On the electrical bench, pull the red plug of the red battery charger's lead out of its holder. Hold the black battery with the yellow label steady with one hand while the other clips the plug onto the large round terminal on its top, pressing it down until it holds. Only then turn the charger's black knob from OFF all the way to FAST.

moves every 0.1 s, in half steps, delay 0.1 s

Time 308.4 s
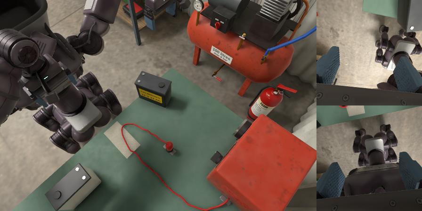C563 R416625330500600501430501428094e367603262 L494632408500600500430500429094e456611481

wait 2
L504504499
L509508496498496501500e510508500
L514514493495494503500e520516501
L521522488495494503500e527522500
L526528484493492503500e531526497
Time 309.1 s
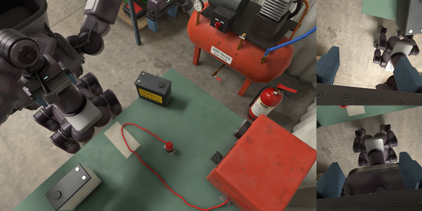C563 R416625330500600501430501428094e367603262 L496634407499600497432497427094e458613481

L530534478493490504500e538530494
L531538472493488504500e545534490
L532542466492486506500e551538485
L533548456492486506500e556542480
L535554446494486507500e560542473
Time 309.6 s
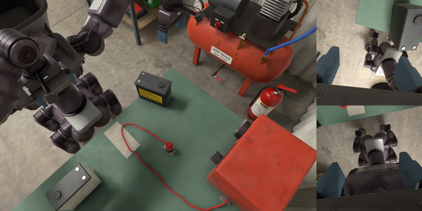C563 R416625330501600501430501428094e367603262 L505644399494599490440489421094e469621479

L533556438494486507500e561542465
L526556430495486505500e563542457
L521558419497488505500e563538449
L514558411499488504500
L509558406499488504500
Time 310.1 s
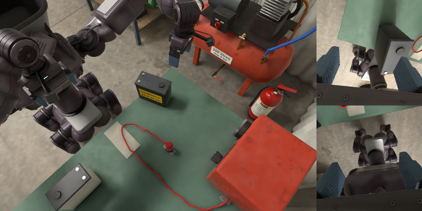C563 R416624330501600501430501428094e367603262 L512659381490598486451483414094e486632468

L503554400500490500500
L495552396502490499500
L486548394503490497500e545512410
L479544395503492495500e531480411
L474540391502492490500e524468405
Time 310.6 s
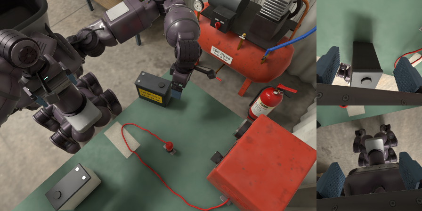C563 R416625329500600501430501428094e367603262 L511672355491599487460485410094e501641447

L468538390505492489500e523480399
L467534402505494487500e516484403
L468530415503494486500e509482408
L467522421502496484500e503478417
L465520428502496484500e498478421
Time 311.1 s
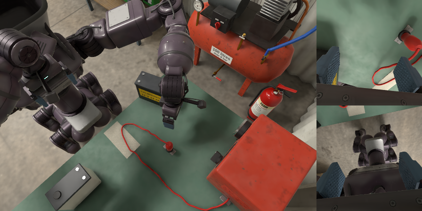C563 R416625330500600500430501428094e367603262 L503682329503600491464493407094e505636421

L470518436500496484500e494478429
L472514444499496485500e490474436
L474510453499498485500e487474442
L479508458499498485500e487478450
L483506467499498487500e487480458
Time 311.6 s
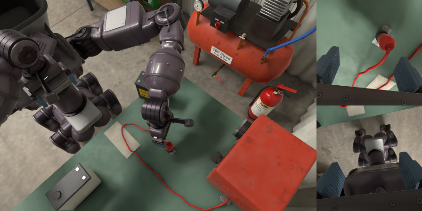C563 R416625329500600501430501428094e367603262 L495686313517598492466498406094e503629402

L485506474500500492500e489484467
L490504479499500494500e491488475
L493502486499500494500e493490484
hold
hold
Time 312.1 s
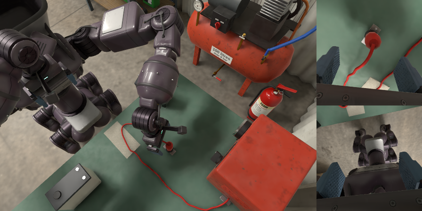C563 R416625330500600501430501428094e367603262 L492687307525597492467500406094e501625394

hold
R508506502499498498500 L505506497500500500495
R517514508495496495500 L509510496500500500480
R533526516493494488500 L516522493
R550538524488492483500 L523532491500500500464
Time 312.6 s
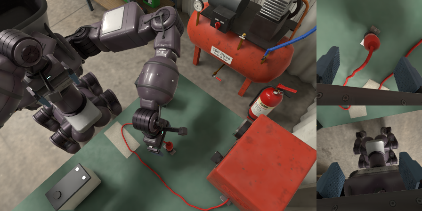C563 R418627331503600498432501427094e368603262 L493688307525597491467500406094e501626393

R567550530485488478500e547500527 L527538490
R578560535482486473500 L527538490500500500475
R585564540478484470500 L520536492e502516490
R587564541479484468500 L512532494e500510492
R587564543479482468500 L505524497
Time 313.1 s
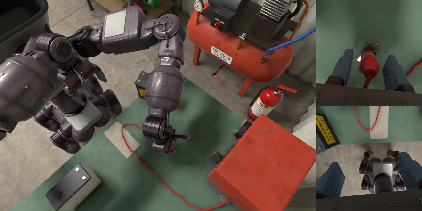C563 R438641339526595484441503419094e381604270 L500698304525597492467501406053e502631391

R587566541479482468500 L502520500500500500460
R589566539479484468500 L502512499500500500460
R581562539480486471500 L502502500500500500461
R560558532485488476500
R539556519491492484500
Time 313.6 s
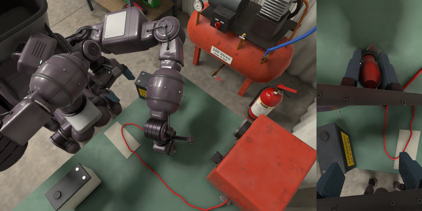C563 R460658350553581473454500411094e398609283 L500701304525597492467500406029e502633390

R519544508496496491500
R507528504 L500498500
R502514500
hold
hold
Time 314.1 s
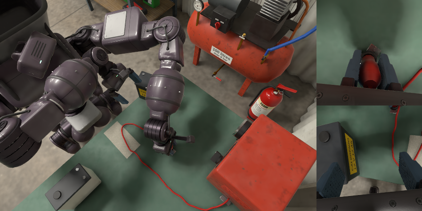C563 R464666352558577472456500410094e403613286 L500701304525597492467500406028e502633390

hold
L500486500
L500474500
L499456504500496500500
L498446510500490500500
L499428520500480500500e493464523
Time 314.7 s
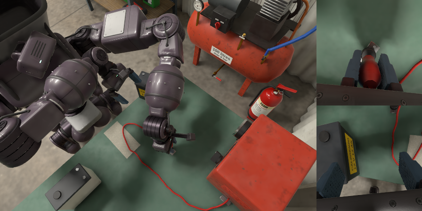C563 R464666352558577472456501410094e403613286 L500695305525597492469500405028e502631391

L499416533500470500500e490456526
L497408540500464500500e490456535
R500500502 L496414544500462500500e490462533
R504500507e502494511 L497428551502462500500e493468537
R508500518 L494442560502462500500e493472548
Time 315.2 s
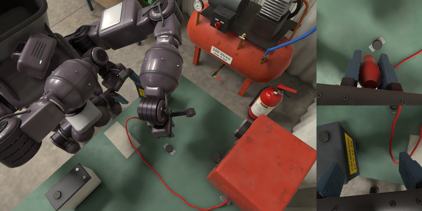C563 R464667352558577472456501410094e403614286 L499673314526596499498500400028e500621399

R517498535498498500500 L492456570500462500500
R525500551 L493470576500460500500
R533502561500498500500 L494486579502460500500
R536504566 L493494583502462500500
R531510563500498500500 L490496588500462500500
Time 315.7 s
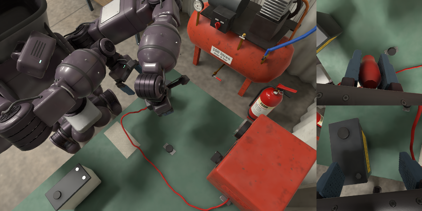C563 R470667363558577472457500410094e408613296 L498665333525597509533500405028e499617413

R523520552 L489500590500462500500
R514538528 L491504584500464502500
R506550508 L493506574501468502500
R502554500 L496502554502476500500
R498550501 L496500536500484500500
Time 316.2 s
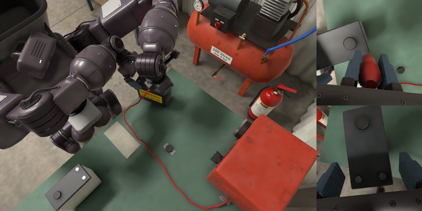C563 R475676372558577473457500410094e415618307 L495665355520597516561500421028e498620432

R498540500e507512506 L498500518500492500500
R500526498e501496506 Le497496503
R500512498e499492506
hold
hold
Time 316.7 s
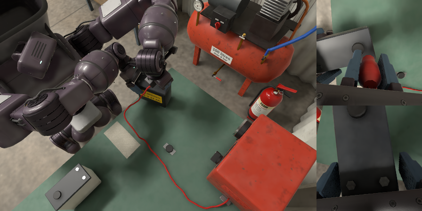C563 R474683372558577473457500410094e416621308 L495665358520597517565500424028e498621436

R500500500500500500460
R500500500500500500460
R500500500500500500460
hold
R500500500500500500460
R500500500500500500460
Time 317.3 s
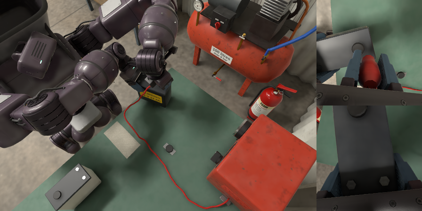C563 R474683372558577473458500409072e416621308 L495665358520597517565500424028e498621436

R500500500500500500490
R500500500500500500490
R500500500500500500490
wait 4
L498502510500500502500
L495508519497500503500
L494514527
L494518527497500503500
L495520519
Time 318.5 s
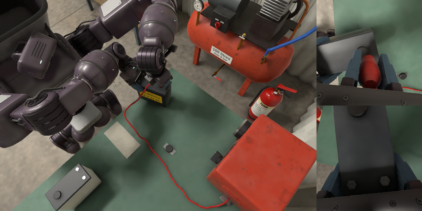C563 R474683372558577473458500409072e416621308 L494667362518597516565500424028e497623440

L498518510
L498516501
L500514500
L500514500
L500518500
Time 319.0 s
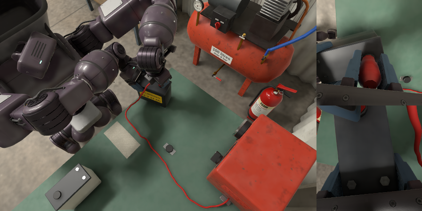C563 R474683372558577473458500409072e416621309 L494670364518597515565500424028e497625443

L500522500
L501524502500500502500
hold
hold
hold
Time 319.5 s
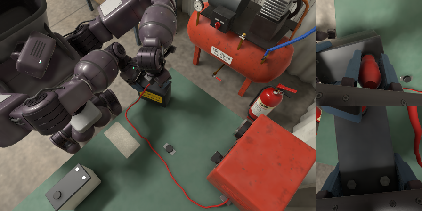C563 R474683372558577473458500409072e416621309 L493671364517597514564500423029e497625443

L501512502
L500500500
L500498500
hold
hold
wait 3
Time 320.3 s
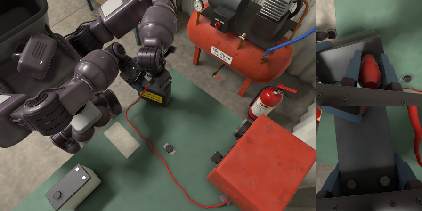C563 R474683372558577473458500409072e416621308 L493671364517597514564500423028e497625443

hold
R500500500500500500511 L500500500500498500512
R500500500500500500522 L500500500500498500524
L500502500
hold
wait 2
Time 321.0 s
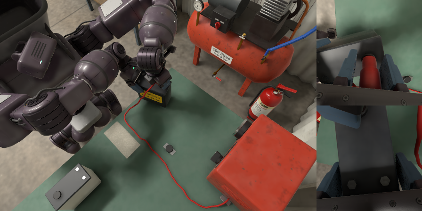C563 R475683372558577473457500409090e416621308 L494671364517597514565500424048e497625443

hold
L500498500
R498492500 L500488500
R496480501 L500472500
R491458502 L500446500
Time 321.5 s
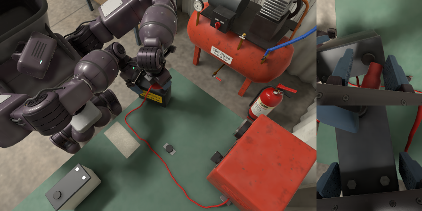C563 R474683372558577473457500409094e416620308 L494670364517597514565500424052e497625443

R487440505 L503428497500502500500
R481426504e489486485 L512420482496506499500
R476420498501502502500e487490475 L527430463493512496497
R466424478506504508500 L549470438487518495500
R452432460509506512500 L564508418481524492500
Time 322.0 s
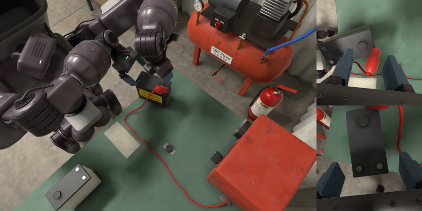C563 R470666373558577473457500410094e413615305 L496653360519598511561497421052e496621440

R442444441510510517500 L570530409478528491500
R434454429512512519500 L570536409478530491500
R431458427513512522500 L568536409478528491500
R429460426515512522500 L568534409476528490496e513512460
R431460427515512522500 L568534409476528490500e511512460
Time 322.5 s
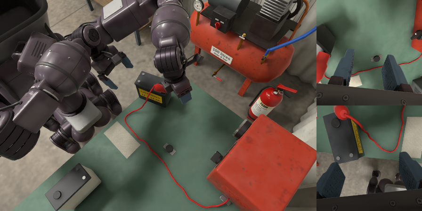C563 R454651358544587477450503413094e402610288 L514658338525596488540478411049e500623429

R434462429513512522500 L568536411476530490500e512516456
R444468440512510519500 L568538411476530490500
R454474452509508514500 L567540415476530490500
R469482466506506510500 L557546423472534489500
R480490479504504507500 L544554436470538489497
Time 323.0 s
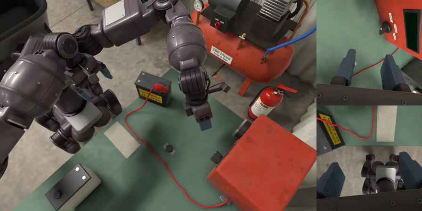C563 R438642341527595485442504419094e388610271 L531667314526588461514457411045e503628417

R492496492 L529558455468540488500
L517560471466540488500
R500500500 L508562483466540488500e511550523
Re498496501 L502562490468540488500
L497560493470540489500
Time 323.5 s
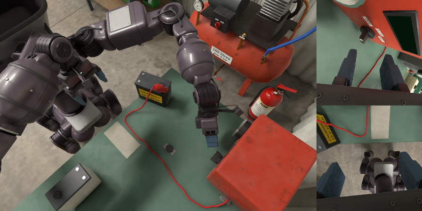C563 R436640339524596487440504420094e385610268 L538681302515571431479434428042e507641417

L497552497472536489500
L496542499477526493500
L499528498485516494500
hold
L498502501498502500500
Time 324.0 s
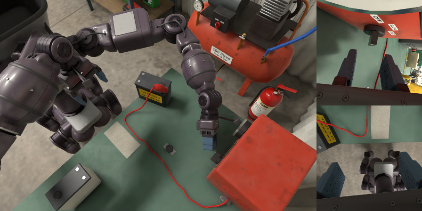C563 R436641339524596487440504420094e385610268 L538694301499553415456424452042e509656421

hold
hold
hold
hold
L497488503502500499500
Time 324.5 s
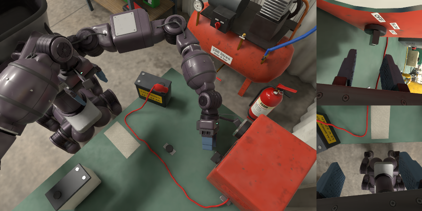C563 R436640339524596487440504420094e385610268 L538694301498553415456423454042e509657421

L494478507504498499500
L489458514506494499500
L482442523511490498500
L474422533515486495500
L464418541520484494504
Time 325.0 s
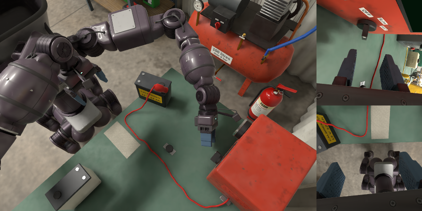C563 R436640339524596487440504420094e385610269 L535686304502557418457426448042e508649424

L456424549526480496500
L452434557528476494507
L448444564530476493500e480452532
L443452567530474493503
L442458567532474495500
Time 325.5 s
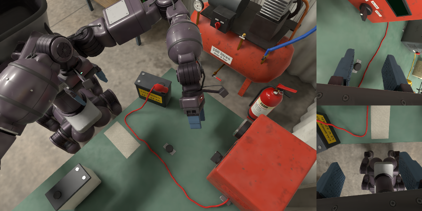C563 R436640339524596487440504420094e385610268 L524667318520573434465443426049e503634434

L443462567532474495503
L443460567532474495500
L441458568532474493503
L439458570532476493500e487470501
L441462568532476495504
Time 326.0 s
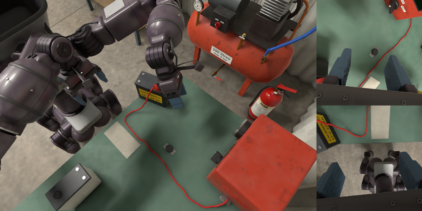C563 R436640339524596487440504420094e385610269 L508656336537585463483467407058e500627439

L442472567532474495500
L441490560532476495500
L448516546528480496500
L458536531521484499500
L471540518515490499500
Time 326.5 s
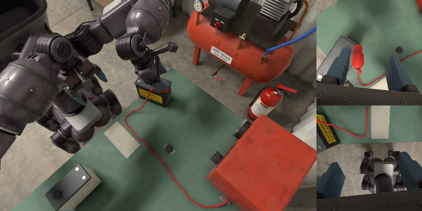C563 R436640339524596487440504420094e385610268 L494651353547588495503493400062e498622436

L482528508508496500500
L491514502504498501500
hold
hold
hold
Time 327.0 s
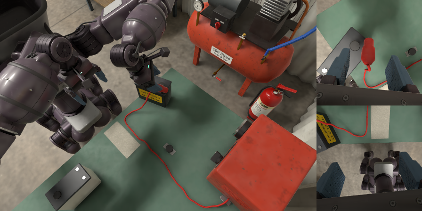C563 R436640339524596487440504420094e385610269 L489657355547588504508500400062e499622434

L504510499500500500497
L508520500500500500493
L514536501e501508506
L518544502500500500493e502510509
L514542501e503510507
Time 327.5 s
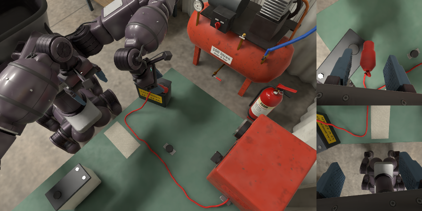C563 R436640339524596487440504420094e385610268 L491663355547588504508500400053e499623434

L508536502
L502530500
L500524500
L500514500
L500504500
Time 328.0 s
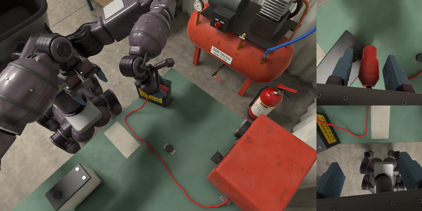C563 R436640339524596487440504420094e385610268 L493671355547588504508500400053e500626435

hold
L500500500500502500460
L500500500500502500460
L500500500500500500460
hold
hold
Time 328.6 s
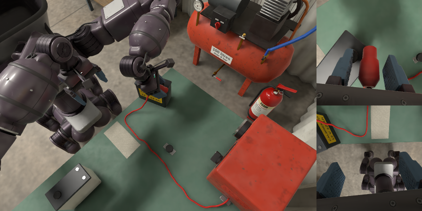C563 R436640339524596487440504420094e385610268 L493671355547588504508500400053e500626435

L500500500500500500460
L500500500500500500470
hold
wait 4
L502492500499498506500
L504484501497496512500
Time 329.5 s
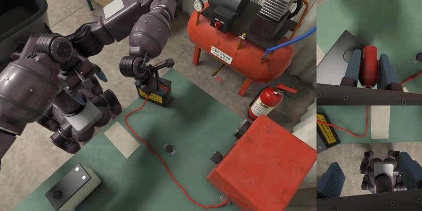C563 R436640339524596487440504420094e385610268 L493671355547588504508500400029e500626435

L510478502495494519500
R502500500 L512478503494492527500
R509506504499498498500 L513482505493490531500
R518516510495496495500 L513488507493488531500
R534530520492494490500 L513494507492490533500
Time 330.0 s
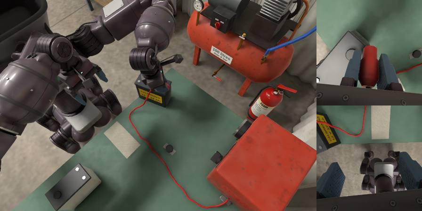C563 R436641339525596486441504419094e386610269 L495666356529596502514498401029e499626440

R553544529489492485500 L513496507492490533500
R571556539486490480500e549510544 L512496509492490533500
R582564546483486476500 L511494507492488533500
R584566552482486473500 L511494507492488533500
R583564556483486476500 L511496507495490532500
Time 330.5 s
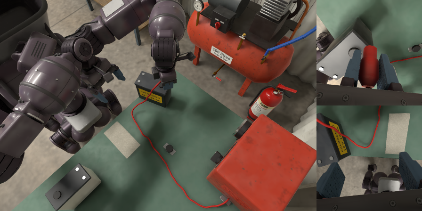C563 R452653347540589479448503415094e397613278 L498665358499600496525497403029e498629445

R575552565486488480500 L513496507493490531500
R565538575490490483500 L511494507493490529500
R553526580493494486500 L509494506495492523500
R544524574496496491500 L505496503496496516500
R529536552497498495500 L502500500498498508500
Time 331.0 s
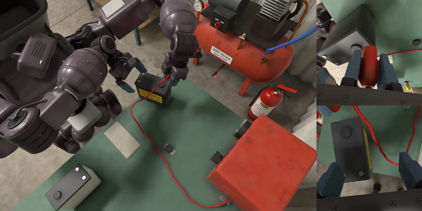C563 R470666365556578473456500410094e411618298 L501663360473596490534499406029e497631448

R516552526499498498500
R504560509500498498500e511514515
R501560502e506508510
R500548502e504502511
R498532501500500500460e502500509
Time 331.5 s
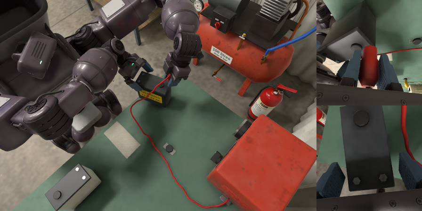C563 R475679372558577473458500409094e416623306 L501663360470595489535500406029e497631448

R498516500500500500460e499496504
R500506498500500500460
hold
R500498500500500500460
R500500500500500500490
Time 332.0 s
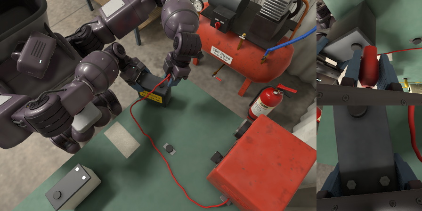C563 R474683372558577473458500409072e417622308 L501663360470595489535500406029e497631448

R500500500500500500490
R500500500500500500490
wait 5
L493502503
L482504506
L469504511500500502500
L460506511
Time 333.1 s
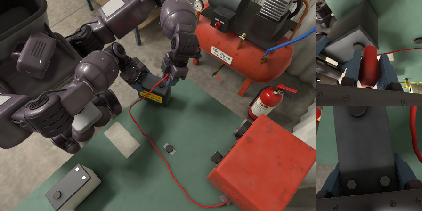C563 R474683372558577473458500409072e417622308 L499664360470595489535500406029e497631449

L463510510499500504500
L469514509
L482516506
L491516502
L498516500
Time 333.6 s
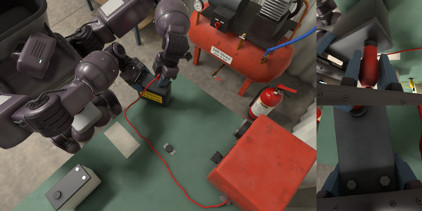C563 R474683372558577473458500409072e417622308 L491667363468594488535500406029e495632453

L500514500
L500512500
L500518500
L500522500
L498522500
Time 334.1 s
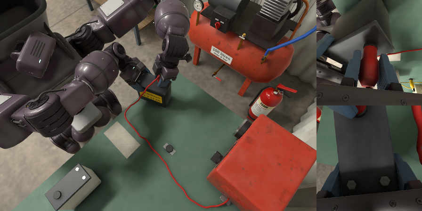C563 R474683372558577473458500409072e417622308 L491669363468594488535500406029e495632454

L498524500
hold
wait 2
L500510500
L500502500
L500500500
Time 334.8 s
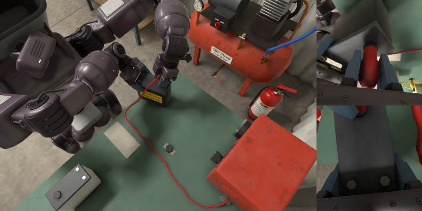C563 R474683372558577473458500409072e417623308 L491669363468594488535500406029e495633454

hold
hold
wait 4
R500500500500500500511 L500500500500500500516
R500500500500500500522 L500502500500500500531
hold
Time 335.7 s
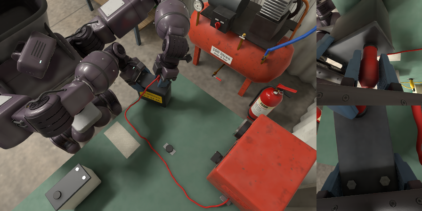C563 R474683372558577473458500409072e417622308 L491669363468594488535499406029e495633454

hold
R502502499
hold
R500502500
hold
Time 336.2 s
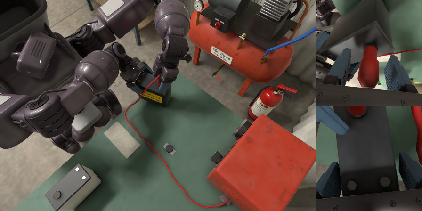C563 R475683372558577473458500409094e417622308 L491669363468594488535500406060e495633454

hold
hold
R498492501 L502490500
R493478503 L504476501500500498500
R487456505 L506452501499502498500
R480438508 L510434502497502497500
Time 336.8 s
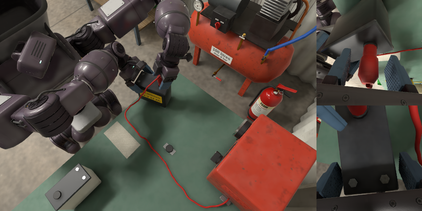C563 R474681372558577473458500409094e416621308 L492667363468594488535499406060e495632454

R475426509 L514422501495502497500
R472422506501502502500e489484487 L517420496493504494497
R464424488504504507500e487494466 L531440472488510489500e505480477
R455434465507506512500 L545472447481512485500
R445444444511508515500 L554506426475514482500
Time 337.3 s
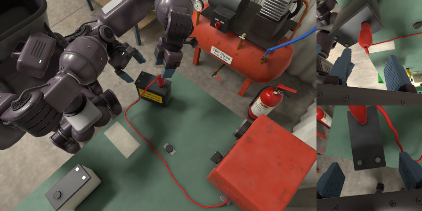C563 R467662373556578473457500410094e412615304 L496648361472595483530491405057e495629451

R438454432512510517500 L556532418472516479496
R438462424513512522500 L559544413472516479500
R436464422515512522500 L560546411472516479497e518506459
R436462424515512522500 L559544413470516479500e516506458
R435460425513512522500 L557542415470516477497e516512458
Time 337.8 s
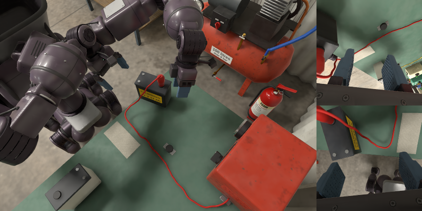C563 R451650356541589479449503414094e401612285 L511655340485592463513465407050e500629440

R442466431512512519500 L557544415470516479500e517514453
R454474442510510517500 L557546415470516479500
R466480459507506512500 L553546420470516479500
R479488477504504509500 L550550427470516479496
R491496488 L545558439472516479500
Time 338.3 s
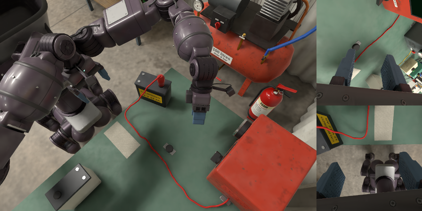C563 R437641340526595486442504419094e388612269 L526665318494581442491442419047e504633427

L538566449472516479500
L530572460470516479500
L524574469470516479500
L520574476472514479500e509552496
L517570481475514482500e507554497
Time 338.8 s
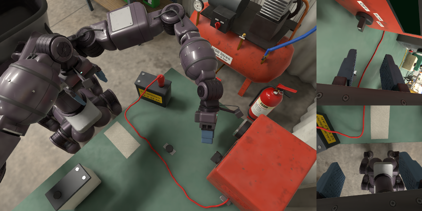C563 R436640339524596486441503420094e387612268 L535682305498564424468427439043e508646421

L511554488480510487500
L508532494488506491500
L503514497
hold
hold
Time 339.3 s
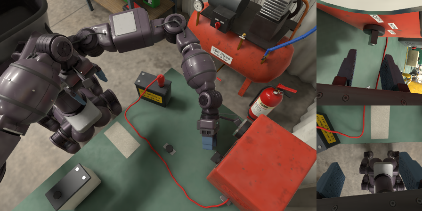C563 R436640339524596486441503420094e387612268 L538693302498553415455424453043e509656421

hold
L502504490498500500495
L505508479498502500488
L506514466
L509516463500500500483
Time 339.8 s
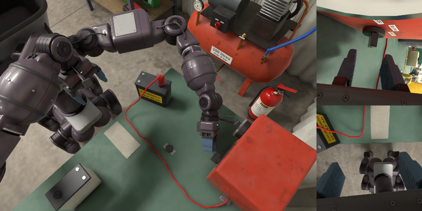C563 R436640339524596486441503420094e387612268 L538694299497552415455423454043e509657418

L505514468
L503512476
L501508486
hold
hold
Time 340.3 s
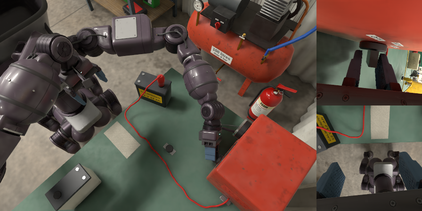C563 R436640339524596486441503420094e387612268 L539698292497552415455423454026e509661411

L500498502500500500474
L500500500
hold
hold
hold
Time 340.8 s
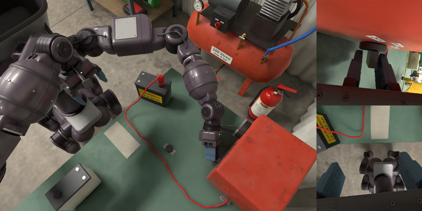C563 R436640339524596486441503420094e387612268 L539698292497552415455423454017e509661411

hold
L500500502502500500500
L500500502505500495500
L501502502512500491500
L501502502518502484500e497460485
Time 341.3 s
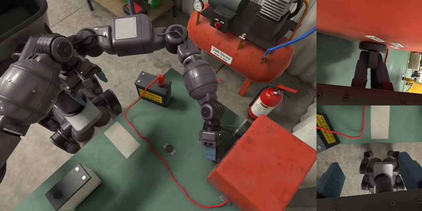C563 R436640339524596486441503420094e387612268 L539698292498554416454425453010e509660410

L501502502523502481500
L503502505528502478500
L503502505530504476500
L503502505532504477500
L503502505532502477500
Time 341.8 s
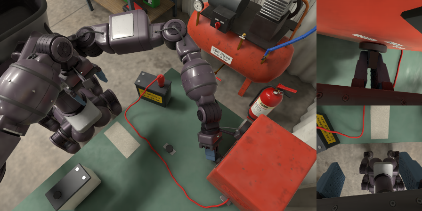C563 R436640339524596486441503420094e387612268 L540699293510569428441446440010e508649406

L503500505532502479500
L503500505532502479500
L503500505532502479500e490470465
L503500505532502479500
L503498505532500479500
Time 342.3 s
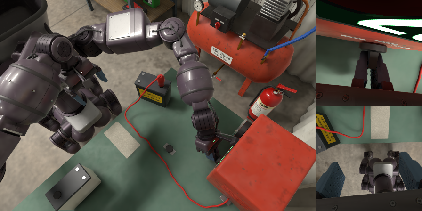C563 R436640339524596486441503420094e387612268 L541699294527582449432479430010e506641398

L503498505532500477500
L503498505532500477500
L503498503530500478500
L503498503530500478500e483480459
L503496503530500476500
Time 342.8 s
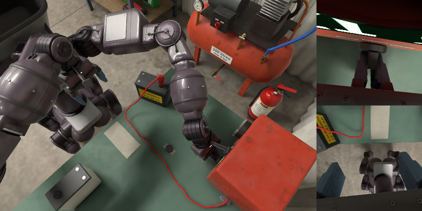C563 R436640339524596486441503420094e387612268 L542699295546584472431514429010e503636389

L503496503529500474500
L503496503528500476500
L503496503528500476500
L503496503529500474500
L501496502529498474500
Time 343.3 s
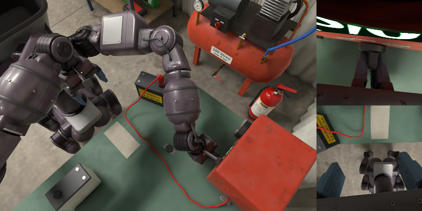C563 R436640339524596486441503420094e387612268 L543699296566575492438548437010e499633379

L501496502528498476500e479498456
L502496500523498479500
L502496500521498482500
L500496500516498485500
L500498500512500491500
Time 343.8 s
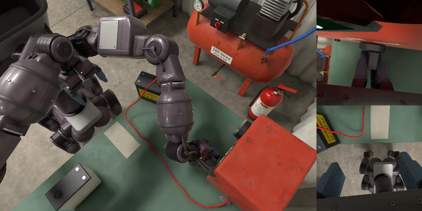C563 R436640339524596486441503420094e387612268 L543698297581559508452573451010e494633370

L500498498507500496500
hold
hold
L500500500502498499510
L500500500502498499518
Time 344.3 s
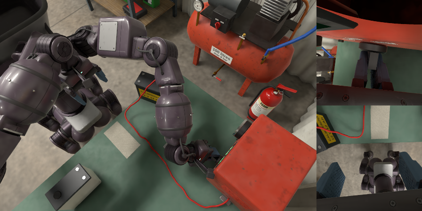C563 R436640339524596486441503420094e387612268 L544698297583555510455577454010e493633368

hold
hold
hold
L498504501502500499500
hold
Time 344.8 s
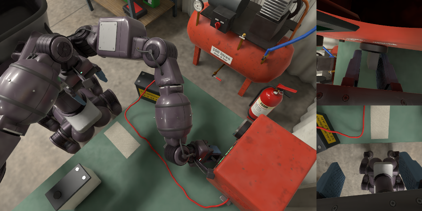C563 R436640339524596486441503420094e387612268 L544698297583554511456577454028e493633367

L500500500
hold
L498500500
L491498502
L480492506
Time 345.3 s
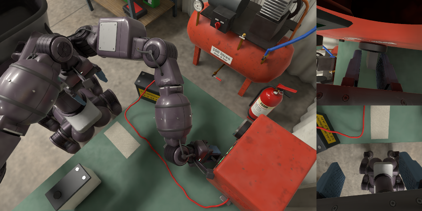C563 R436640339524596486441503420094e387612268 L543698297584554512456578455028e493633367

L467480511e495472511
L453470516498500501519e496462518
L445454516495500505500e496454526
L445444516492500508500
L454438514491500510500
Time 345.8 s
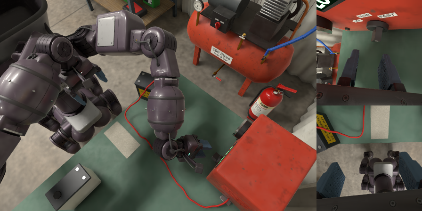C563 R436640338524596486441503420094e387612268 L532690300582556510454576453042e493626371

L462442512491498510500
L476460507494498507500
L487476503497500503500
L494490501
hold
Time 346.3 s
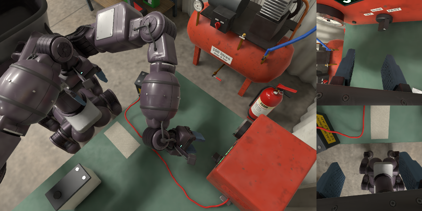C563 R436641338524596486441503420094e387612268 L525679302579561506450570449047e493618379

hold
hold
L500500500
hold
hold
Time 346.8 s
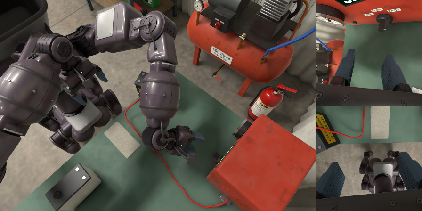C563 R436640339524596486441503420094e387612268 L525679302579561507450570449047e493618379

hold
hold
hold
hold
hold
hold
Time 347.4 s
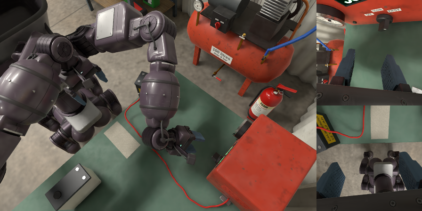C563 R436640339524596486441503420094e387612268 L525679302579561507450570449047e493618379

hold
hold
hold
hold
hold
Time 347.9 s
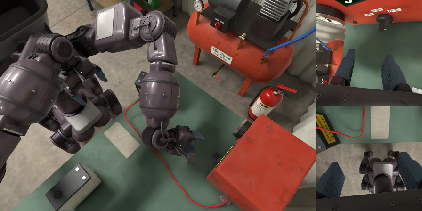C563 R436640339524596486441503420094e387612268 L525679302579561506450570449047e493618379

done
